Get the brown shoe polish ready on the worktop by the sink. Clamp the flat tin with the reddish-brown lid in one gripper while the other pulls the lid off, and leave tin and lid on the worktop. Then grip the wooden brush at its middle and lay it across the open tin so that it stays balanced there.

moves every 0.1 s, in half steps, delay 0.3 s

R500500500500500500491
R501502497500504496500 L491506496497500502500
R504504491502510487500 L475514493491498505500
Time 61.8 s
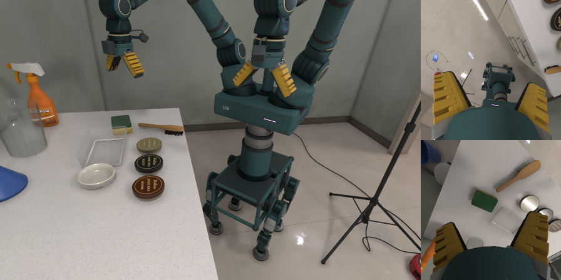C530 R433559453500600500583500444087e477488522 L533550394500600500417500556087e595483450

R504506484502514480500 L455526489486496508500
R507508480503520473500 L437536483479496512500
R507508480502522471500 L430540478476496514500
R509510479503522470500 L425540479474496515500
R509510479503524470500 L426540480474496515500
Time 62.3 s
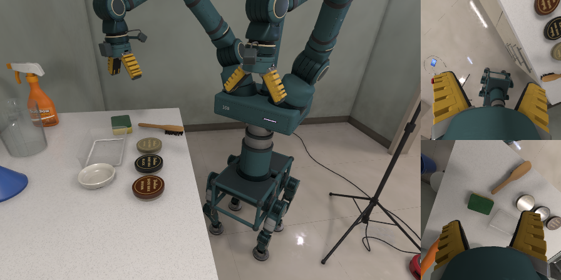C530 R434559451511599501578492437079e475490519 L526554392495600492416500554087e592484449

R508510477502524468500 L425542479474494515500
R509508479502522468500 L423542480474494515500
R509508479502522471500 L425542479474496515500
R509508479502524471500 L425540479474496515500
R509510479503522470500 L428540479474496515500
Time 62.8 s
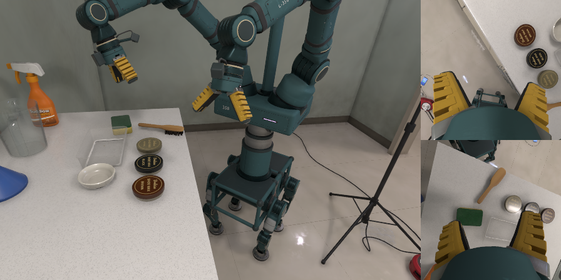C530 R436562445539592498557475422078e469500512 L506566386484594469413501550087e580488447

R508510477503522470500 L426540480474496515500
R506508478503524470500 L425540479474494515500
R507508480503524470500 L425540479474494515500
R509508479501522469500 L426540480472494516500
R509508476501522469500 L434536483475496512500
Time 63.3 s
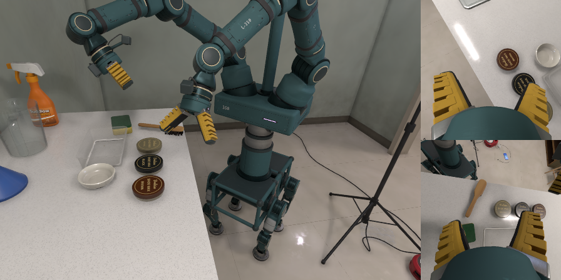C530 R439564438564576489527465410078e462512507 L484578380473579445411501545087e556497451

R507510480503522470500 L451524487482498508500
R508508482503520473500 L472514491488498507500
R507506484501518478500 L488504495
R503502489501512486500
hold
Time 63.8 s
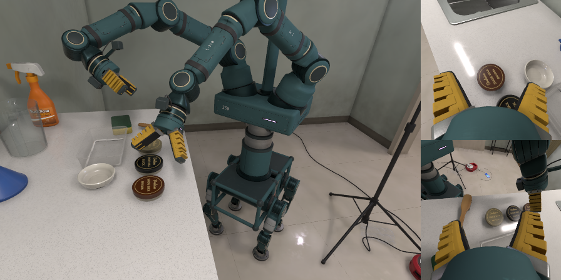C530 R441567432578557476498464407078e458520506 L469587376468565431409500542087e535510461

hold
hold
L499502498500500500496
L497520490
L493540481
L490556476
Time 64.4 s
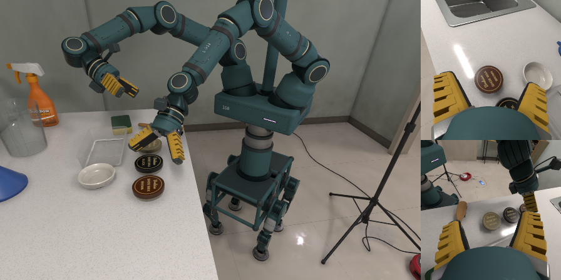C530 R441567431581552472491465407078e457521506 L469586376468564430409500542087e534511462

L488560475
L491554480
L495544487
L498530492
L498516497
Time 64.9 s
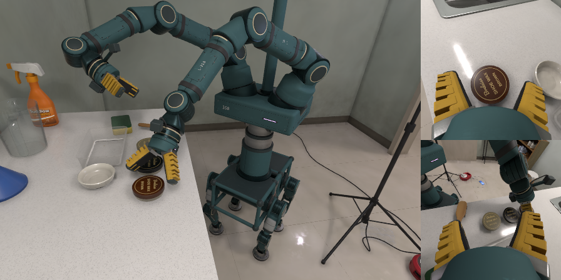C530 R441567431581552472491465407078e457521506 L466600370468564431409500542083e529523457

L499508498
hold
hold
L498500501500500500483
hold
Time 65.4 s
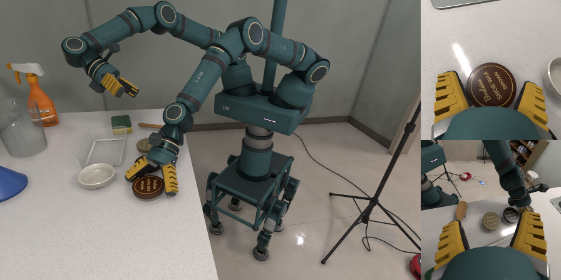C530 R441567431581552472491465407078e457521506 L466605369468564430409500542083e528528456

L500500500
hold
hold
hold
L500500500500500500490
L500500500500500500490
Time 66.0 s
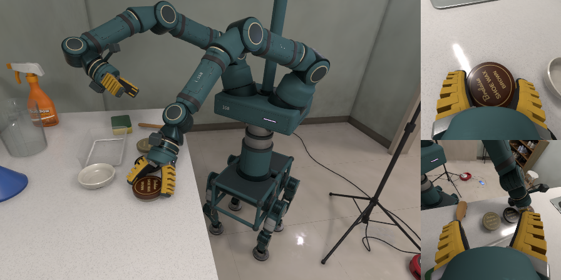C530 R441567431581552472491465407078e457521506 L466605369468564430409500542070e528528456

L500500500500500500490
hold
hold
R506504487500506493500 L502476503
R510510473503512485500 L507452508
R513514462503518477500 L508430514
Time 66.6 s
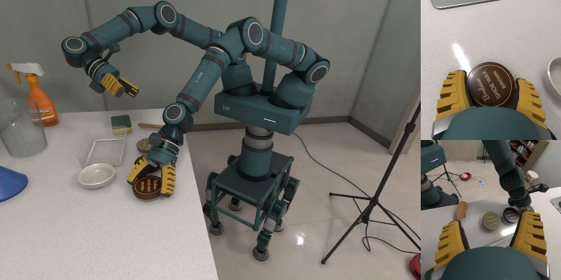C530 R441567431581552472491465407078e457521506 L466605369468564430409500542069e528528456

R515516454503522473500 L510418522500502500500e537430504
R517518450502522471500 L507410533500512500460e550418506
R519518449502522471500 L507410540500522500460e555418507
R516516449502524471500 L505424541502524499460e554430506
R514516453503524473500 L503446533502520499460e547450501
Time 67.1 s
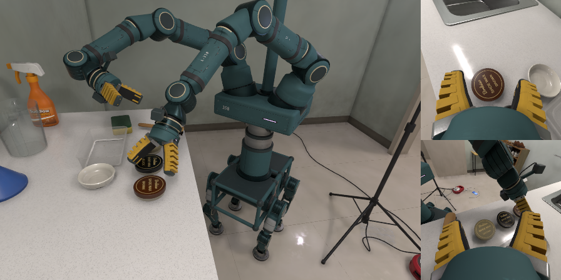C530 R444570422584538461471470409078e456527503 L468589373466564431410500544074e533516458

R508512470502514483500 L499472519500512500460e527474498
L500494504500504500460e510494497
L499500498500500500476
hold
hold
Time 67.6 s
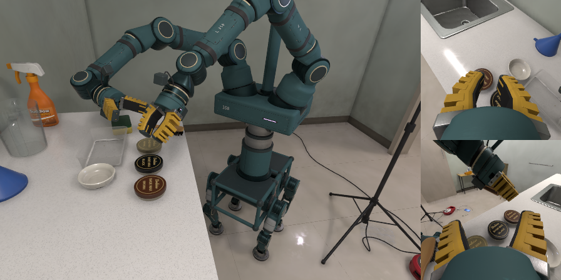C530 R448574411583521448451480415078e455534500 L468573381456564437418500558010e545500459

R500500500 L501512495500494500540
L503526489500486500540
L502540483500478500540
L501548478500472500540
L502544480500476500540
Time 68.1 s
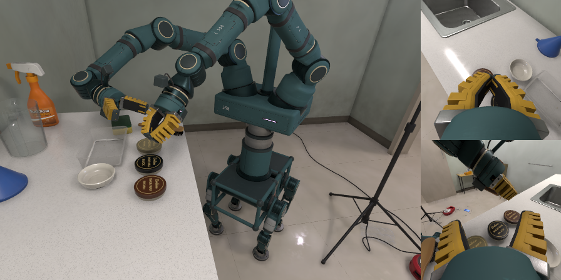C530 R448574411583521448451480415078e455534500 L469576380459564435416500554000e543502460

L504532486500482500540
L503516494500490500540
L502504499500496500537
hold
L500500500
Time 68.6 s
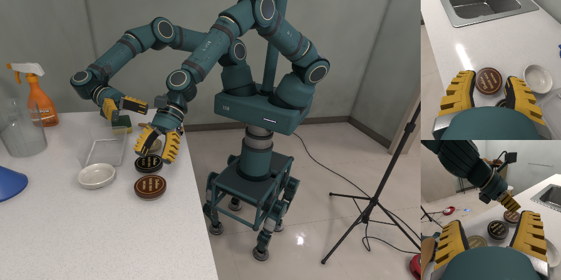C530 R448574411583521448451480415078e455534500 L469586375471564429407500537067e535511461

hold
hold
L496520493500502500496
L493542483
L491560477
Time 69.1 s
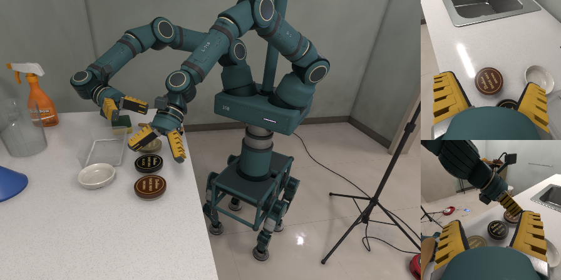C530 R448574411583521448451480415078e455534500 L469586375472564429407500537087e534511461

L490564478
L493556483
L495546487
L498530492
L498518497
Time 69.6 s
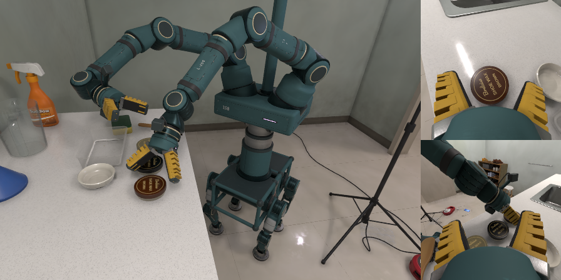C530 R448574411583521448451480415078e455534500 L467599371471565429407500538083e530520458

L497508499
hold
hold
L500500500500500500483
hold
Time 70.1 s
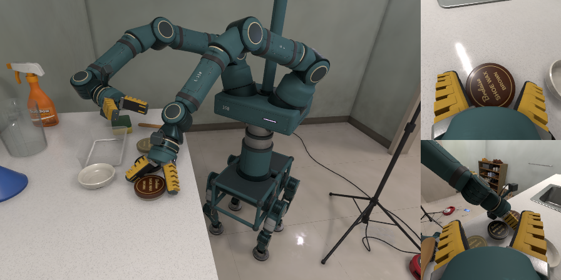C530 R448574411583521448451480415078e455534500 L467605369471564429407500538083e528527457

hold
hold
hold
hold
L500500500500500500490
L500500500500500500490
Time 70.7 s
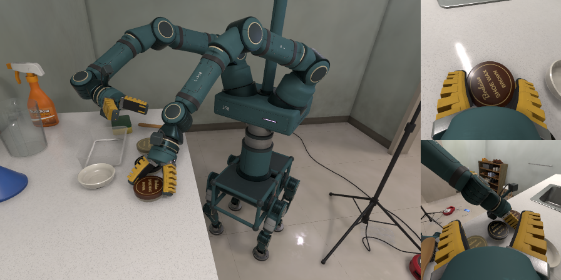C530 R448574411583521448451480415078e455534500 L467605369471564429407500538070e528527457

L500500500499500498490
hold
hold
R501500497 L501498502
R504504491501504495500 L502484503
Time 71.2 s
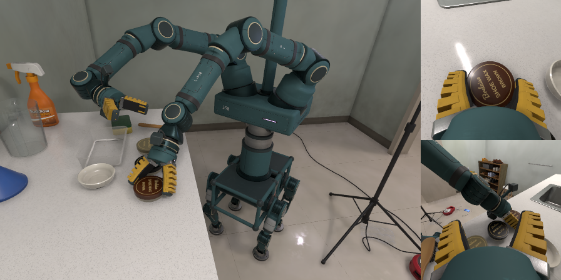C530 R448574411583521448451480415078e455534500 L467605369471564429407500538069e528527457

R505506481502508487500 L503464505
R508510470501514481500 L505444509
R512512461501518478500 L508432514501502502500
R515516459502520476500 L507428519500506500500
R514512460502518476500 L505428525500512500500e538436506
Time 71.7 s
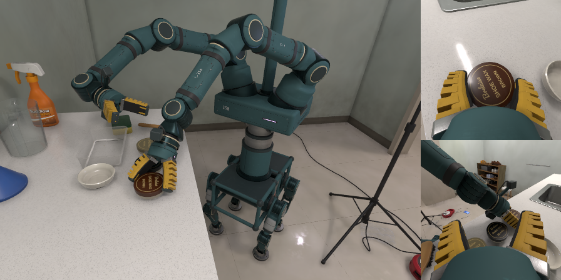C530 R449575408581516444446484417078e455537499 L467600370472564429407501538068e530522458

R510512466502516480500 L504428530500520500500e546434503
R507508475503512485500 L501434534500526500500e549438501
R505506488 L499446533500524500500
L499460526500518500500
L500480512500510500500
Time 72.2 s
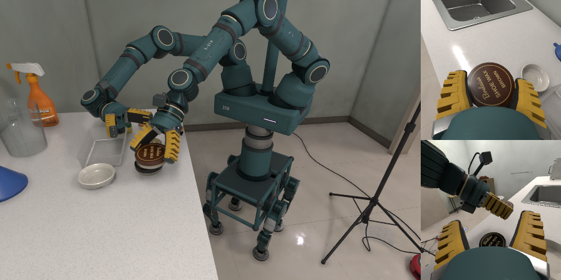C530 R452578398574502433433497426078e455541497 L469582376465564432411500546068e538508460

L499494503
hold
hold
hold
R511498487 L500502500498500504500
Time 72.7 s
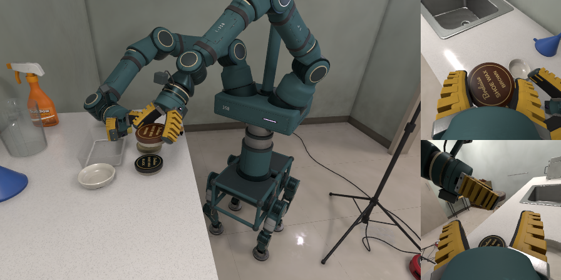C530 R453579397572500431431500428078e455542497 L468573381455564437419500558068e545499460

R523498473 L500504500494500506500
R533500462 L500504500492500507500
R540500458 L500498500492500507500
R540500458 L500494500496500505500
R540500461 L500496500
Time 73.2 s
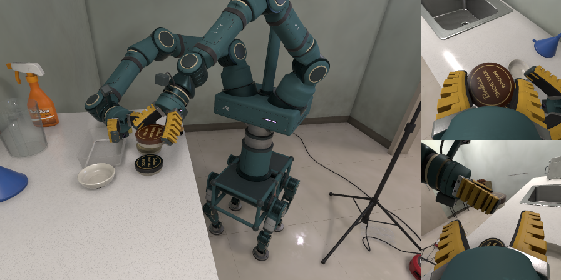C530 R456579393572500431431500428078e457543493 L468574381454561436419499558068e538501468

R531500470500502500500
R521500481
R512500488
R508500491
hold
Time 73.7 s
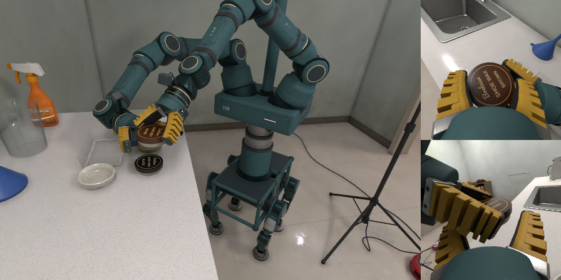C530 R466579383572500431431500428078e462545488 L469573381452558434419499558068e535503473

hold
R500500500500500500483
R500500500
hold
hold
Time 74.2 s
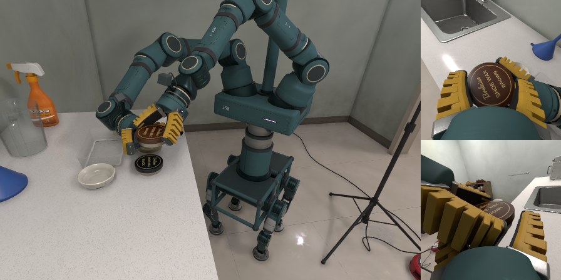C530 R467579381572500431431500428078e463546487 L468573381452558434419499558068e535503473

hold
R500500500500500500490
R500500500500500500490
R500500500500500500490
hold
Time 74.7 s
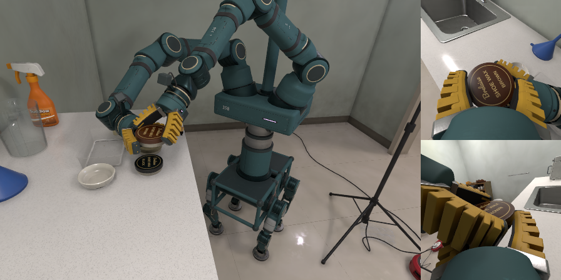C530 R467579381572500431431500428065e463546487 L468573381452558434419499558068e534503473

hold
L500496500
L500490500
L500486500
L500486500
L500484500
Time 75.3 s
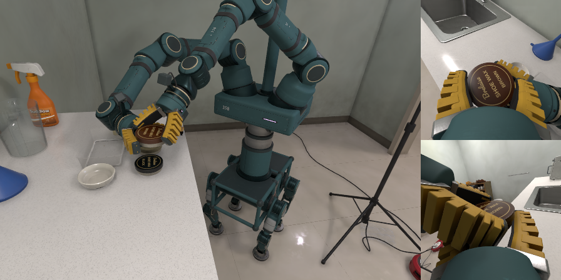C530 R467579381572500431431500428064e463546487 L468573381452558434419499558068e535503473

L500482500
L502474499
L502468499
L500468500
L500474500
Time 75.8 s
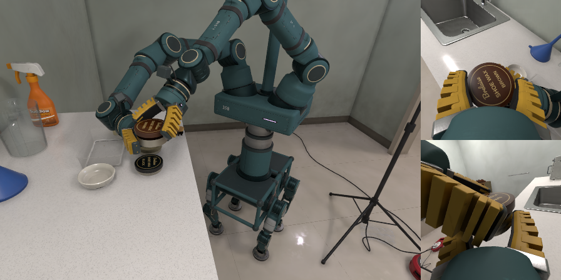C530 R467579381572500431431500428064e463546487 L468569381452558434419499558068e540499469

L500486500
hold
L500500500
hold
L501500497e509500488
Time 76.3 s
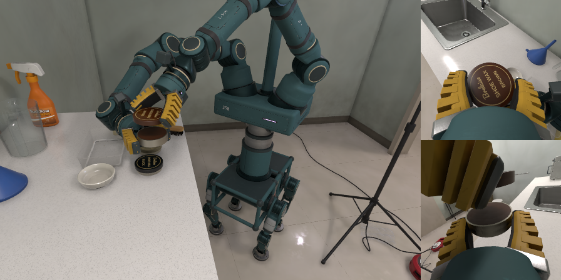C530 R467579381572500431431500428064e463546487 L468562381452558434419499558068e547495464

L506502474503500498500e528508449
L512504445509500495500
L520506419511500491500
R502500499 L524508405513500490500
L523514401515502489500
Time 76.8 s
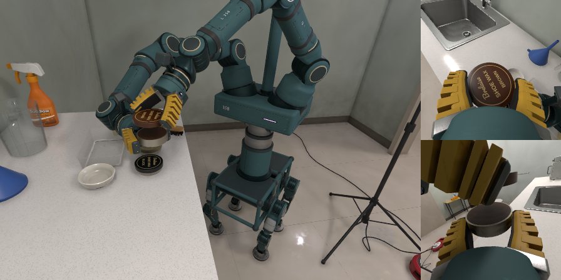C530 R467579382572500431431500428064e463546487 L469562377453560435418499558068e550496460

L522522399516502488500
L520548415513500490500
L514570441506500494500
L507586468
L502594487
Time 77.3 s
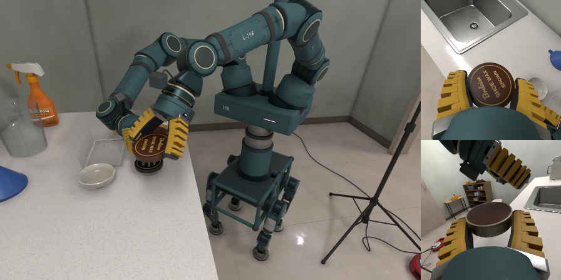C530 R468579381572500431431500428064e463545487 L476569349460574445418499558068e559519430

L499600498
L498596501
L501584502
L503568501
L500542500
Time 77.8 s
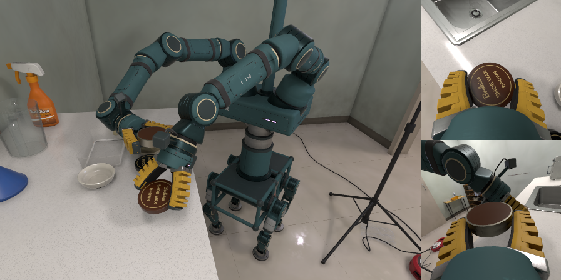C530 R468579381572500431431500428064e463545487 L477592345461574445418500558068e556530427

L500526500
L500510500
L500506500500500500511
L498502501
hold
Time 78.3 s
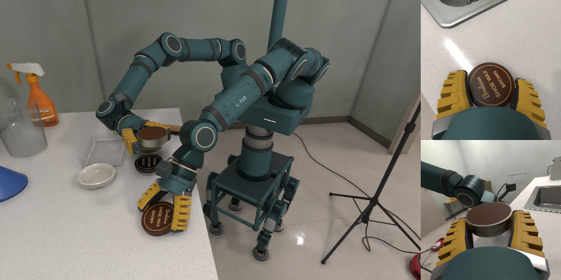C530 R467579381572500431431500428064e463545487 L477605345461574445418500558068e553538426

hold
hold
hold
L500484500
L500464500
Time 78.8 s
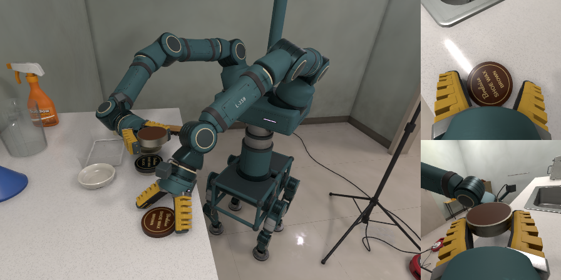C530 R467579381572500431431500428064e463546487 L477606345461574445418500558081e553539426

L500436500
L500416500500500500495
L502404499
L501398502
L499396505e516460507
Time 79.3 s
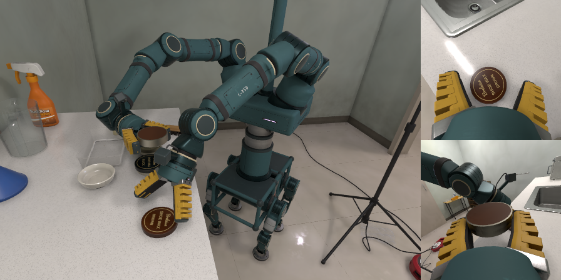C530 R468579381572500431431500428064e463546487 L477593345461574445418500558081e555532427

L496400516
L494418541498500501500
L487440570495500503500
L483464591491500505500
L483486598491500505500
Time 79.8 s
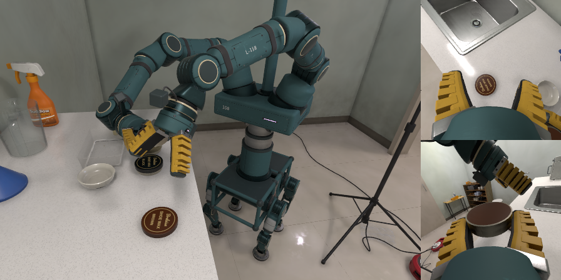C530 R468579381572500431431500428064e463545487 L476568348461574445418500558077e558522429

L481502606490500506500
L482512601490500506500
L484526572
L489538532
L491544505500500500500
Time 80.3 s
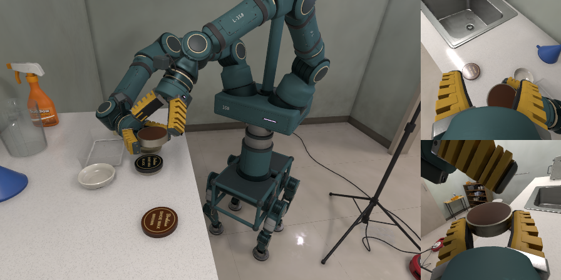C530 R468579381572500431431500428064e463546487 L471563377456566439419501558077e556497451

L492536498
L495524499e486514496
L497516499e493510495
L499510498
hold
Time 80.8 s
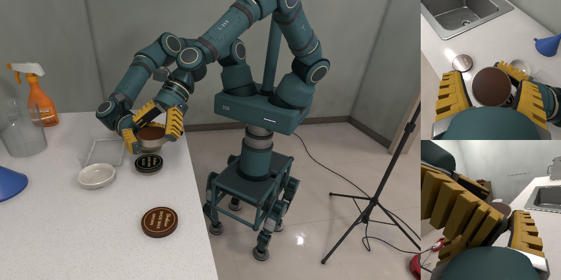C530 R467579381572500431431500428064e463545487 L469572380456565438419501558077e550499455

hold
hold
L500500500500500500484
hold
hold
L500500500
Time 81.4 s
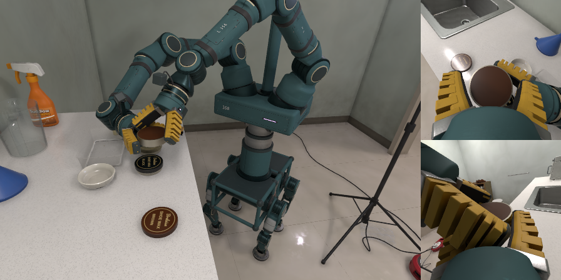C530 R468579381572500431431500428064e463545487 L468573380456565438419501558077e549500455

hold
hold
hold
L500498500500500500492
hold
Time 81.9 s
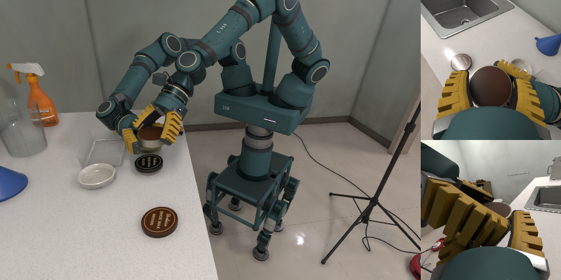C530 R468579381572500431431500428063e463545487 L468573380456565438419501558065e549500455

L500500500500500500490
hold
hold
R500500500500500500517
hold
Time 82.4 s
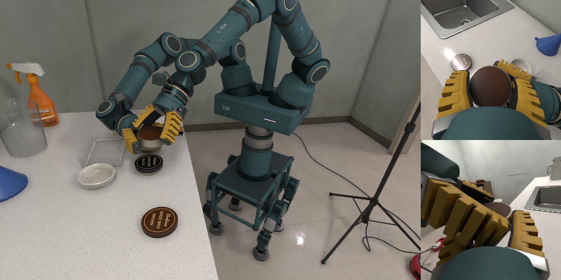C530 R468579381572500431431500428063e463545487 L468573380456565438419501558064e549500455

hold
hold
hold
hold
R492500507
R480500521
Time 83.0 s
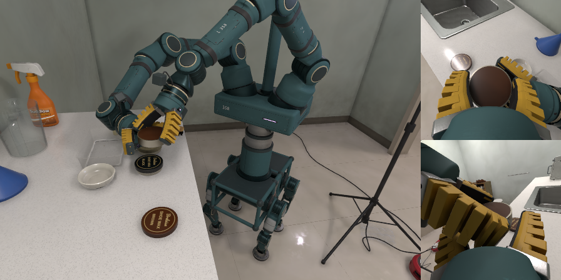C530 R468579381572500431431500428079e463545487 L468573380456565438419501558064e549500455

R461500537
R447498552
R441496558 L502504492500494500500
R435494563 L505512476500484500500
R433488564 L507526464498476501500
R435482563 L507538457498468501500
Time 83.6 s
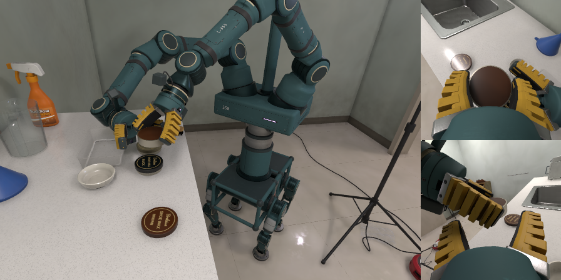C530 R458578390572500431431500428079e457543494 L468573380456565438418501558064e548500455

R444482556 L504552459498472501500
R455486542 L502568464498484501500
R469490527 L500584472
R488496512 L497590483
R498498504 L496580493
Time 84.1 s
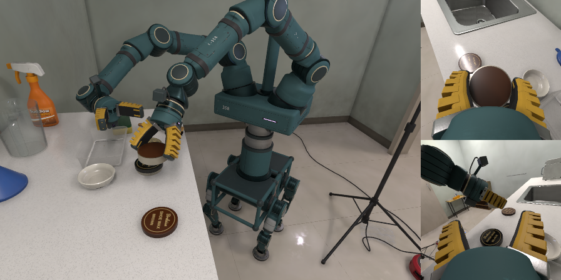C530 R443575405572500430430500428079e451540503 L470582371470565430408501539064e541510453

L497550499
L501530502
L501520502
L500512500
hold
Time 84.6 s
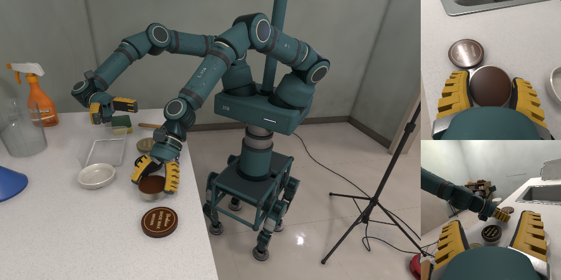C530 R438574409572500431431500428079e450540505 L469602367472564429407500537064e532524453

L500504500500500500511
hold
hold
hold
hold
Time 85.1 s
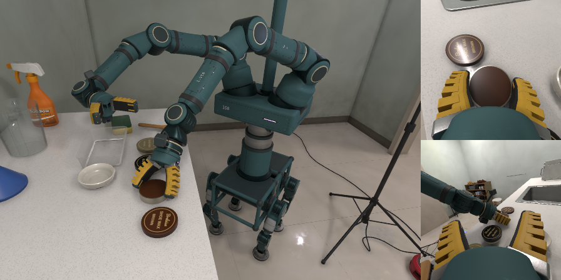C530 R439574409572500431431500428079e450540505 L469605367471564429407500537064e530526453

hold
hold
hold
L501484502
L503466505
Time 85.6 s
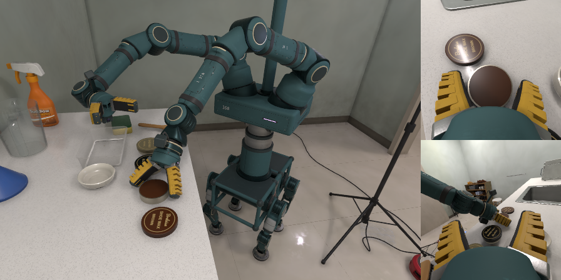C530 R439574409572500431431500428079e450540505 L469605367472564429407500537078e530527453

L506440518
L507424528
L505432541502508499500e535430517
L506450550504518495477e535436517
L506470554503526494500e530446520
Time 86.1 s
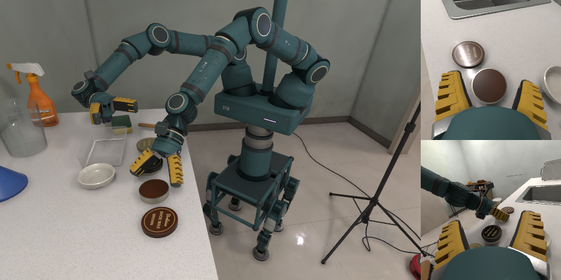C530 R439574409572500431431500428079e450540505 L470593370471564429407500537078e534516456

L502484559503532494500e527454519
L499494563505534493500e522462517
L500500564505534493500
L503502568505534493500
L500502567505534493500
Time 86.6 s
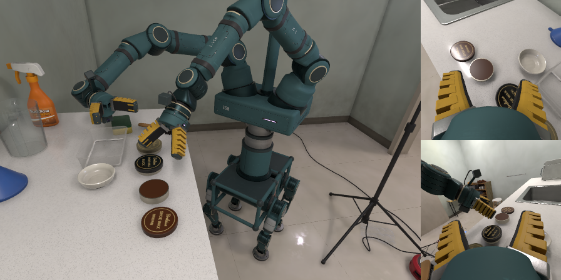C530 R439574409572500431431500428079e450540505 L471585386458568439419503559060e541502462

L502502566505536493500e539472487
L504504567505536493500e553474464
L503504568505534493500e565482444
L502502566505534493500e567492433
L502502566505534493500e565502432
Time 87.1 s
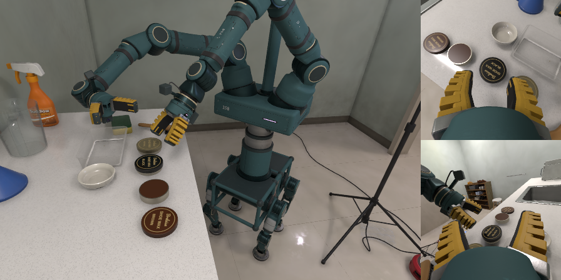C530 R439574409572500431431500428079e450540505 L471586402447573456441505581056e546496465

L502500566505534493500
L503502568505534493500
L502502566505536493500
L502502566505536493500
L502502566505534493500
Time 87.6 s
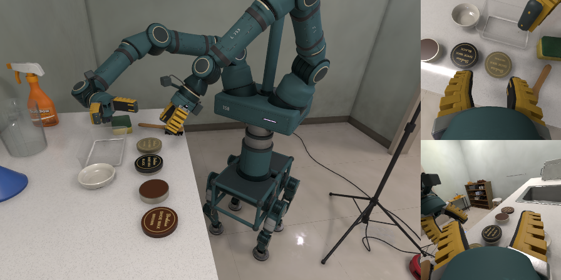C530 R439574409572500431431500428079e450540505 L471586423442579480473505596056e565495447

L503502568505534493500
L502502566505534493500
L500502556506530494500
L500500539504522495500
L501500522502512496500
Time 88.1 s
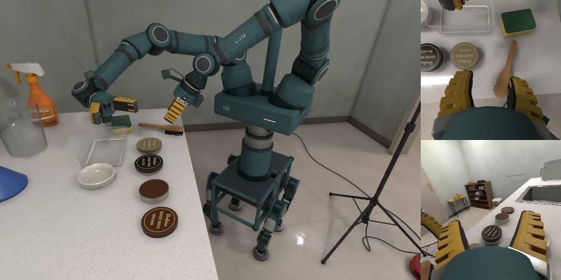C530 R439574409572500431431500428079e450540505 L472586440444583499503503600056e570500438

L501500509
hold
hold
hold
L487518501500500500495
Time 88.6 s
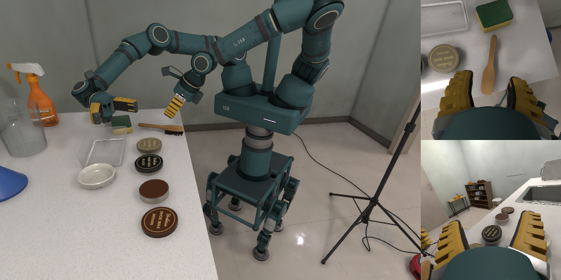C530 R439574409572500431431500428079e450540505 L472586447447584509516500599056e571504434

L471536503
L464552505501500502500
L464558505
L474554503
L486546504e470522504
L494530501e482514501
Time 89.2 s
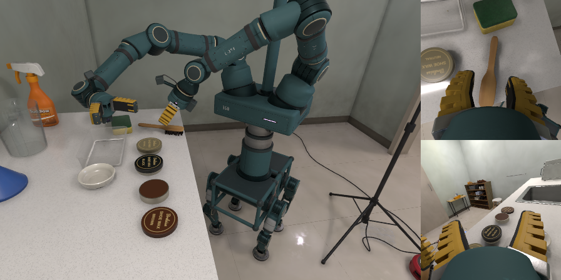C530 R439574409572500431431500428079e450540505 L466595448446584509516499599053e565509434

L497518499e489506502
Le494502501
L500502500
hold
L500500500500500500485
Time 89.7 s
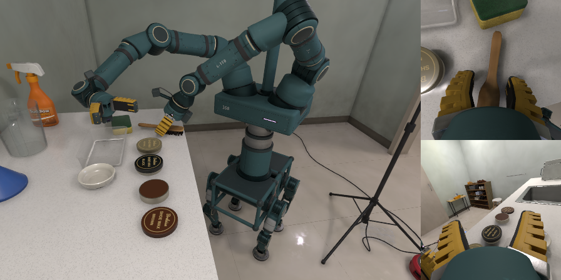C530 R439574409572500431431500428079e450540505 L463604448446584509516500599053e557514434

hold
hold
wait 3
L500500500500500500486
hold
hold
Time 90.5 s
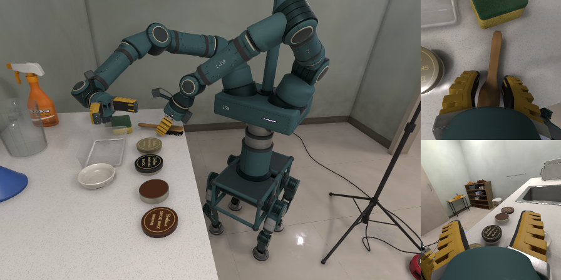C530 R439574409572500431431500428079e450540505 L463604448446584509516500599040e557514434

hold
hold
hold
L500500500500500500491
hold
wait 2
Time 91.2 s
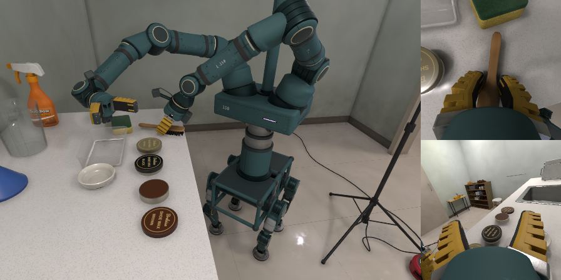C530 R439574409572500431431500428079e450540505 L463604448446584509516500599028e557514434

hold
hold
hold
hold
L500500500500500500525
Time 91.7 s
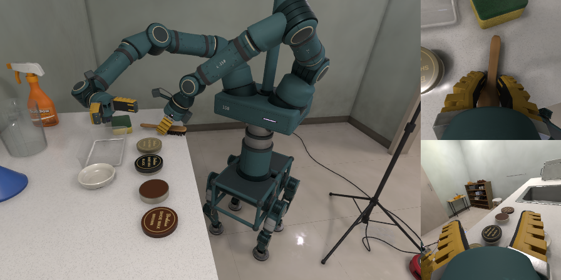C530 R439574409572500431431500428079e450540505 L463604448446584509516500599020e557514434

hold
hold
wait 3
L502500499
L506500499
L511500498
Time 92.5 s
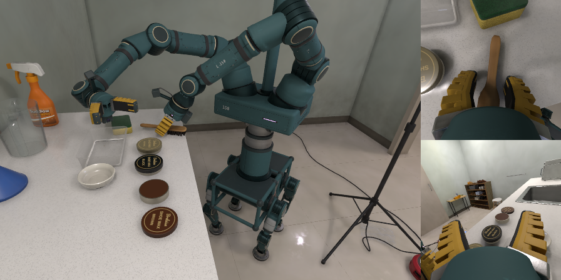C530 R439574409572500431431500428079e450540505 L463604448446584509516500599047e557514434

L515500498500498500500
L517500497
L515498498500498500500
L511500498
L504500500
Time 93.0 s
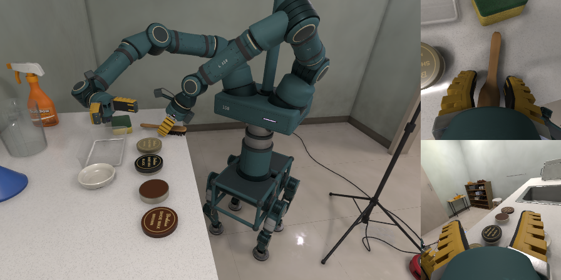C530 R439574409572500431431500428079e450540505 L465604448446584509516500599047e559512434

hold
L500500500500500500491
hold
hold
hold
hold
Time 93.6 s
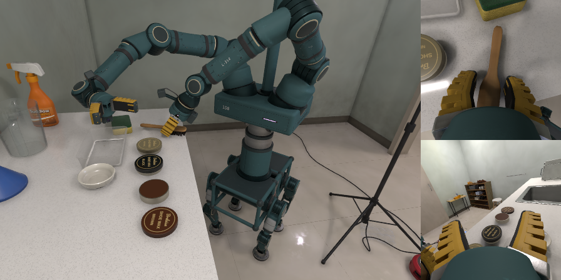C530 R439574409572500431431500428079e450540505 L467604447446584508515500599047e560511435

hold
L500500500500500500487
hold
hold
L500500500500500500493
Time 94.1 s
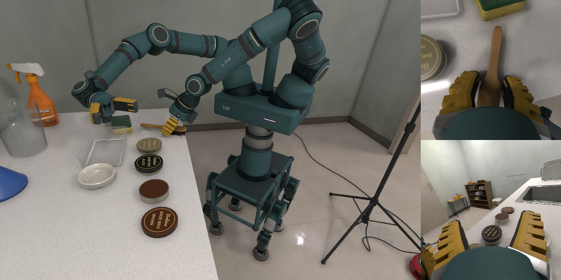C530 R439574409572500431431500428079e450540505 L467604448446584508515500599036e560511435

hold
hold
L500490500
L500476500
L500452500
L501434495
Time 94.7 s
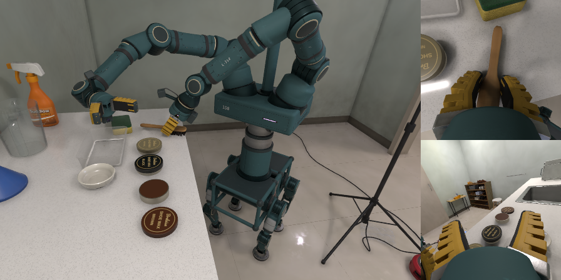C530 R439574409572500431431500428079e450540505 L467604448446584508515500599031e560510435

L501432478500496500500
L502440455500490500500
L503470429500480500500
L504494407500472500500
L505506398500470500500
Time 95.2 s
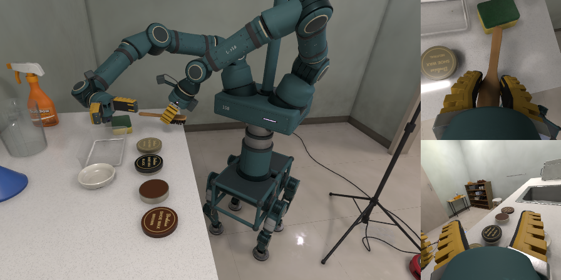C530 R439574409572500431431500428079e450540505 L467589444446584507512500599031e568506434

L507510396500472500500
L506510399500472500500e503522482
L505508402500472500500
L506508399498472501500
L506510399498472501500
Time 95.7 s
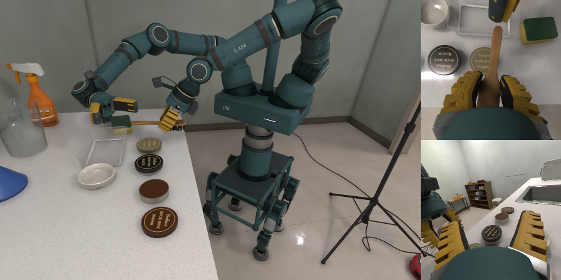C530 R439574409572500431431500428079e450540505 L469588421446584495490499599031e570508431

L506510399499472498500
L506510399499472498500
L505510398498472501500
L505508402498474501500
L506508418500478500500
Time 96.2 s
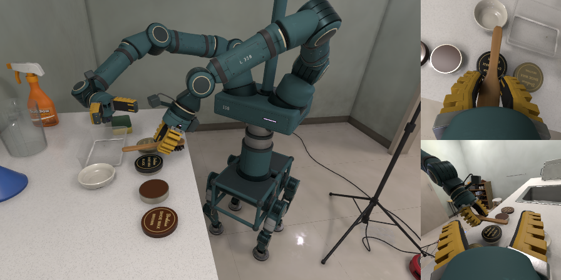C530 R439574409572500431431500428079e450540505 L471590394449584481465499593031e569515427

L503506438500482500500
L501502469498490501500
L499498491
hold
hold
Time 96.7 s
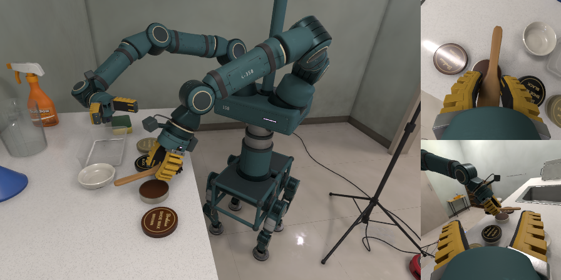C530 R439574409572500431431500428079e450540505 L472593370455584471445499583031e564525424

hold
L500510500
L497520499
L497526499
L499526498
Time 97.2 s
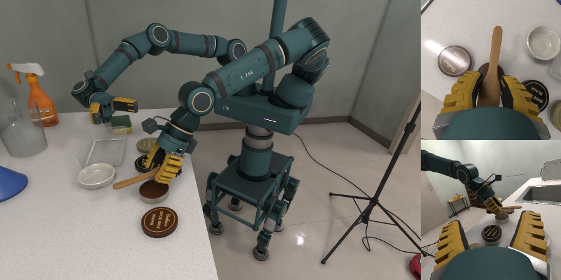C530 R439574409572500431431500428079e450540505 L472593369455584469444500583031e564526424

L500520500
L500512500
L500506500
L500504500502500499510
L500504500502500499506
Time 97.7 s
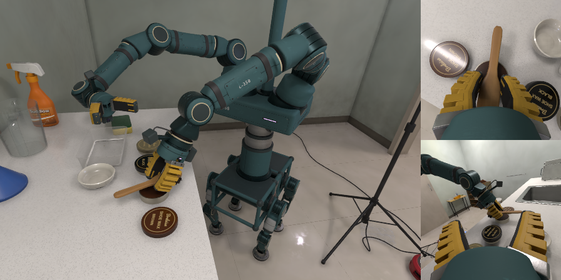C530 R439574409572500431431500428079e450540505 L472599368455584469444500583031e562529423

hold
hold
hold
hold
L500498500500500500511
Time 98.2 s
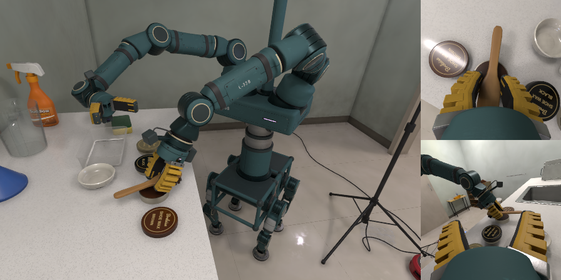C530 R439574409572500431431500428079e450540505 L472599368455584470444500583038e562529423

hold
hold
hold
hold
hold
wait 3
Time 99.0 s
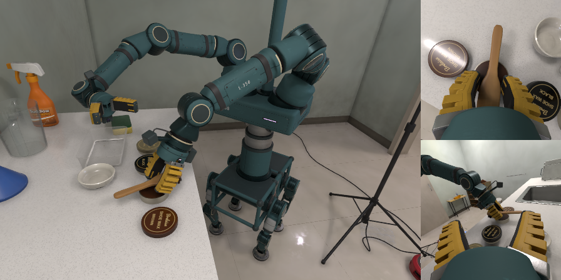C530 R439574409572500431431500428079e450540505 L472599368455584470444500583045e562529423

hold
L500486500
L501468502e512488500
L506446506
L512432512
L523418524
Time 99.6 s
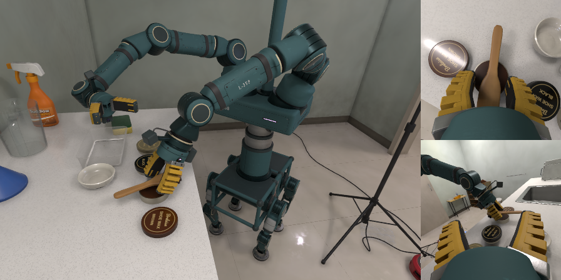C530 R439574409572500431431500428079e450540505 L472598368455584470444500583051e562529423

L536416537500500500519
L551422551
L560436560
L557452555
L544466544
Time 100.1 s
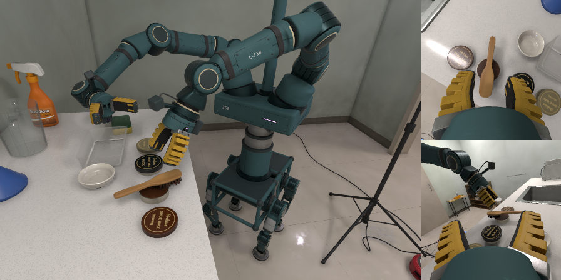C530 R439574409572500431431500428079e450540505 L477579374455584469443500582051e571514427

L523482524
L507496508
L500502500
hold
hold
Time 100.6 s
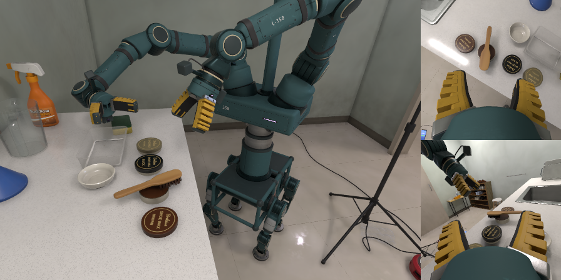C530 R439574409572500431431500428079e450540505 L489567386455584469443500582071e583498435

hold
hold
L500500500
hold
hold
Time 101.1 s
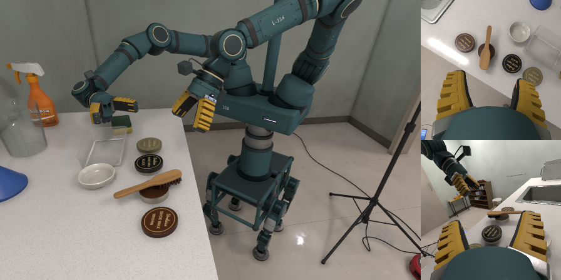C530 R439574409572500431431500428079e450540505 L489567386455584470443499582071e584498435

hold
hold
hold
hold
hold
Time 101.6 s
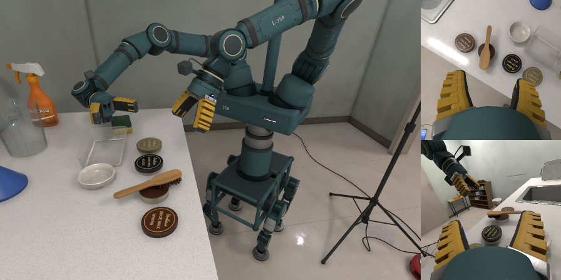C530 R439574409572500431431500428079e450540505 L489567386455584470443499583071e584498435

done
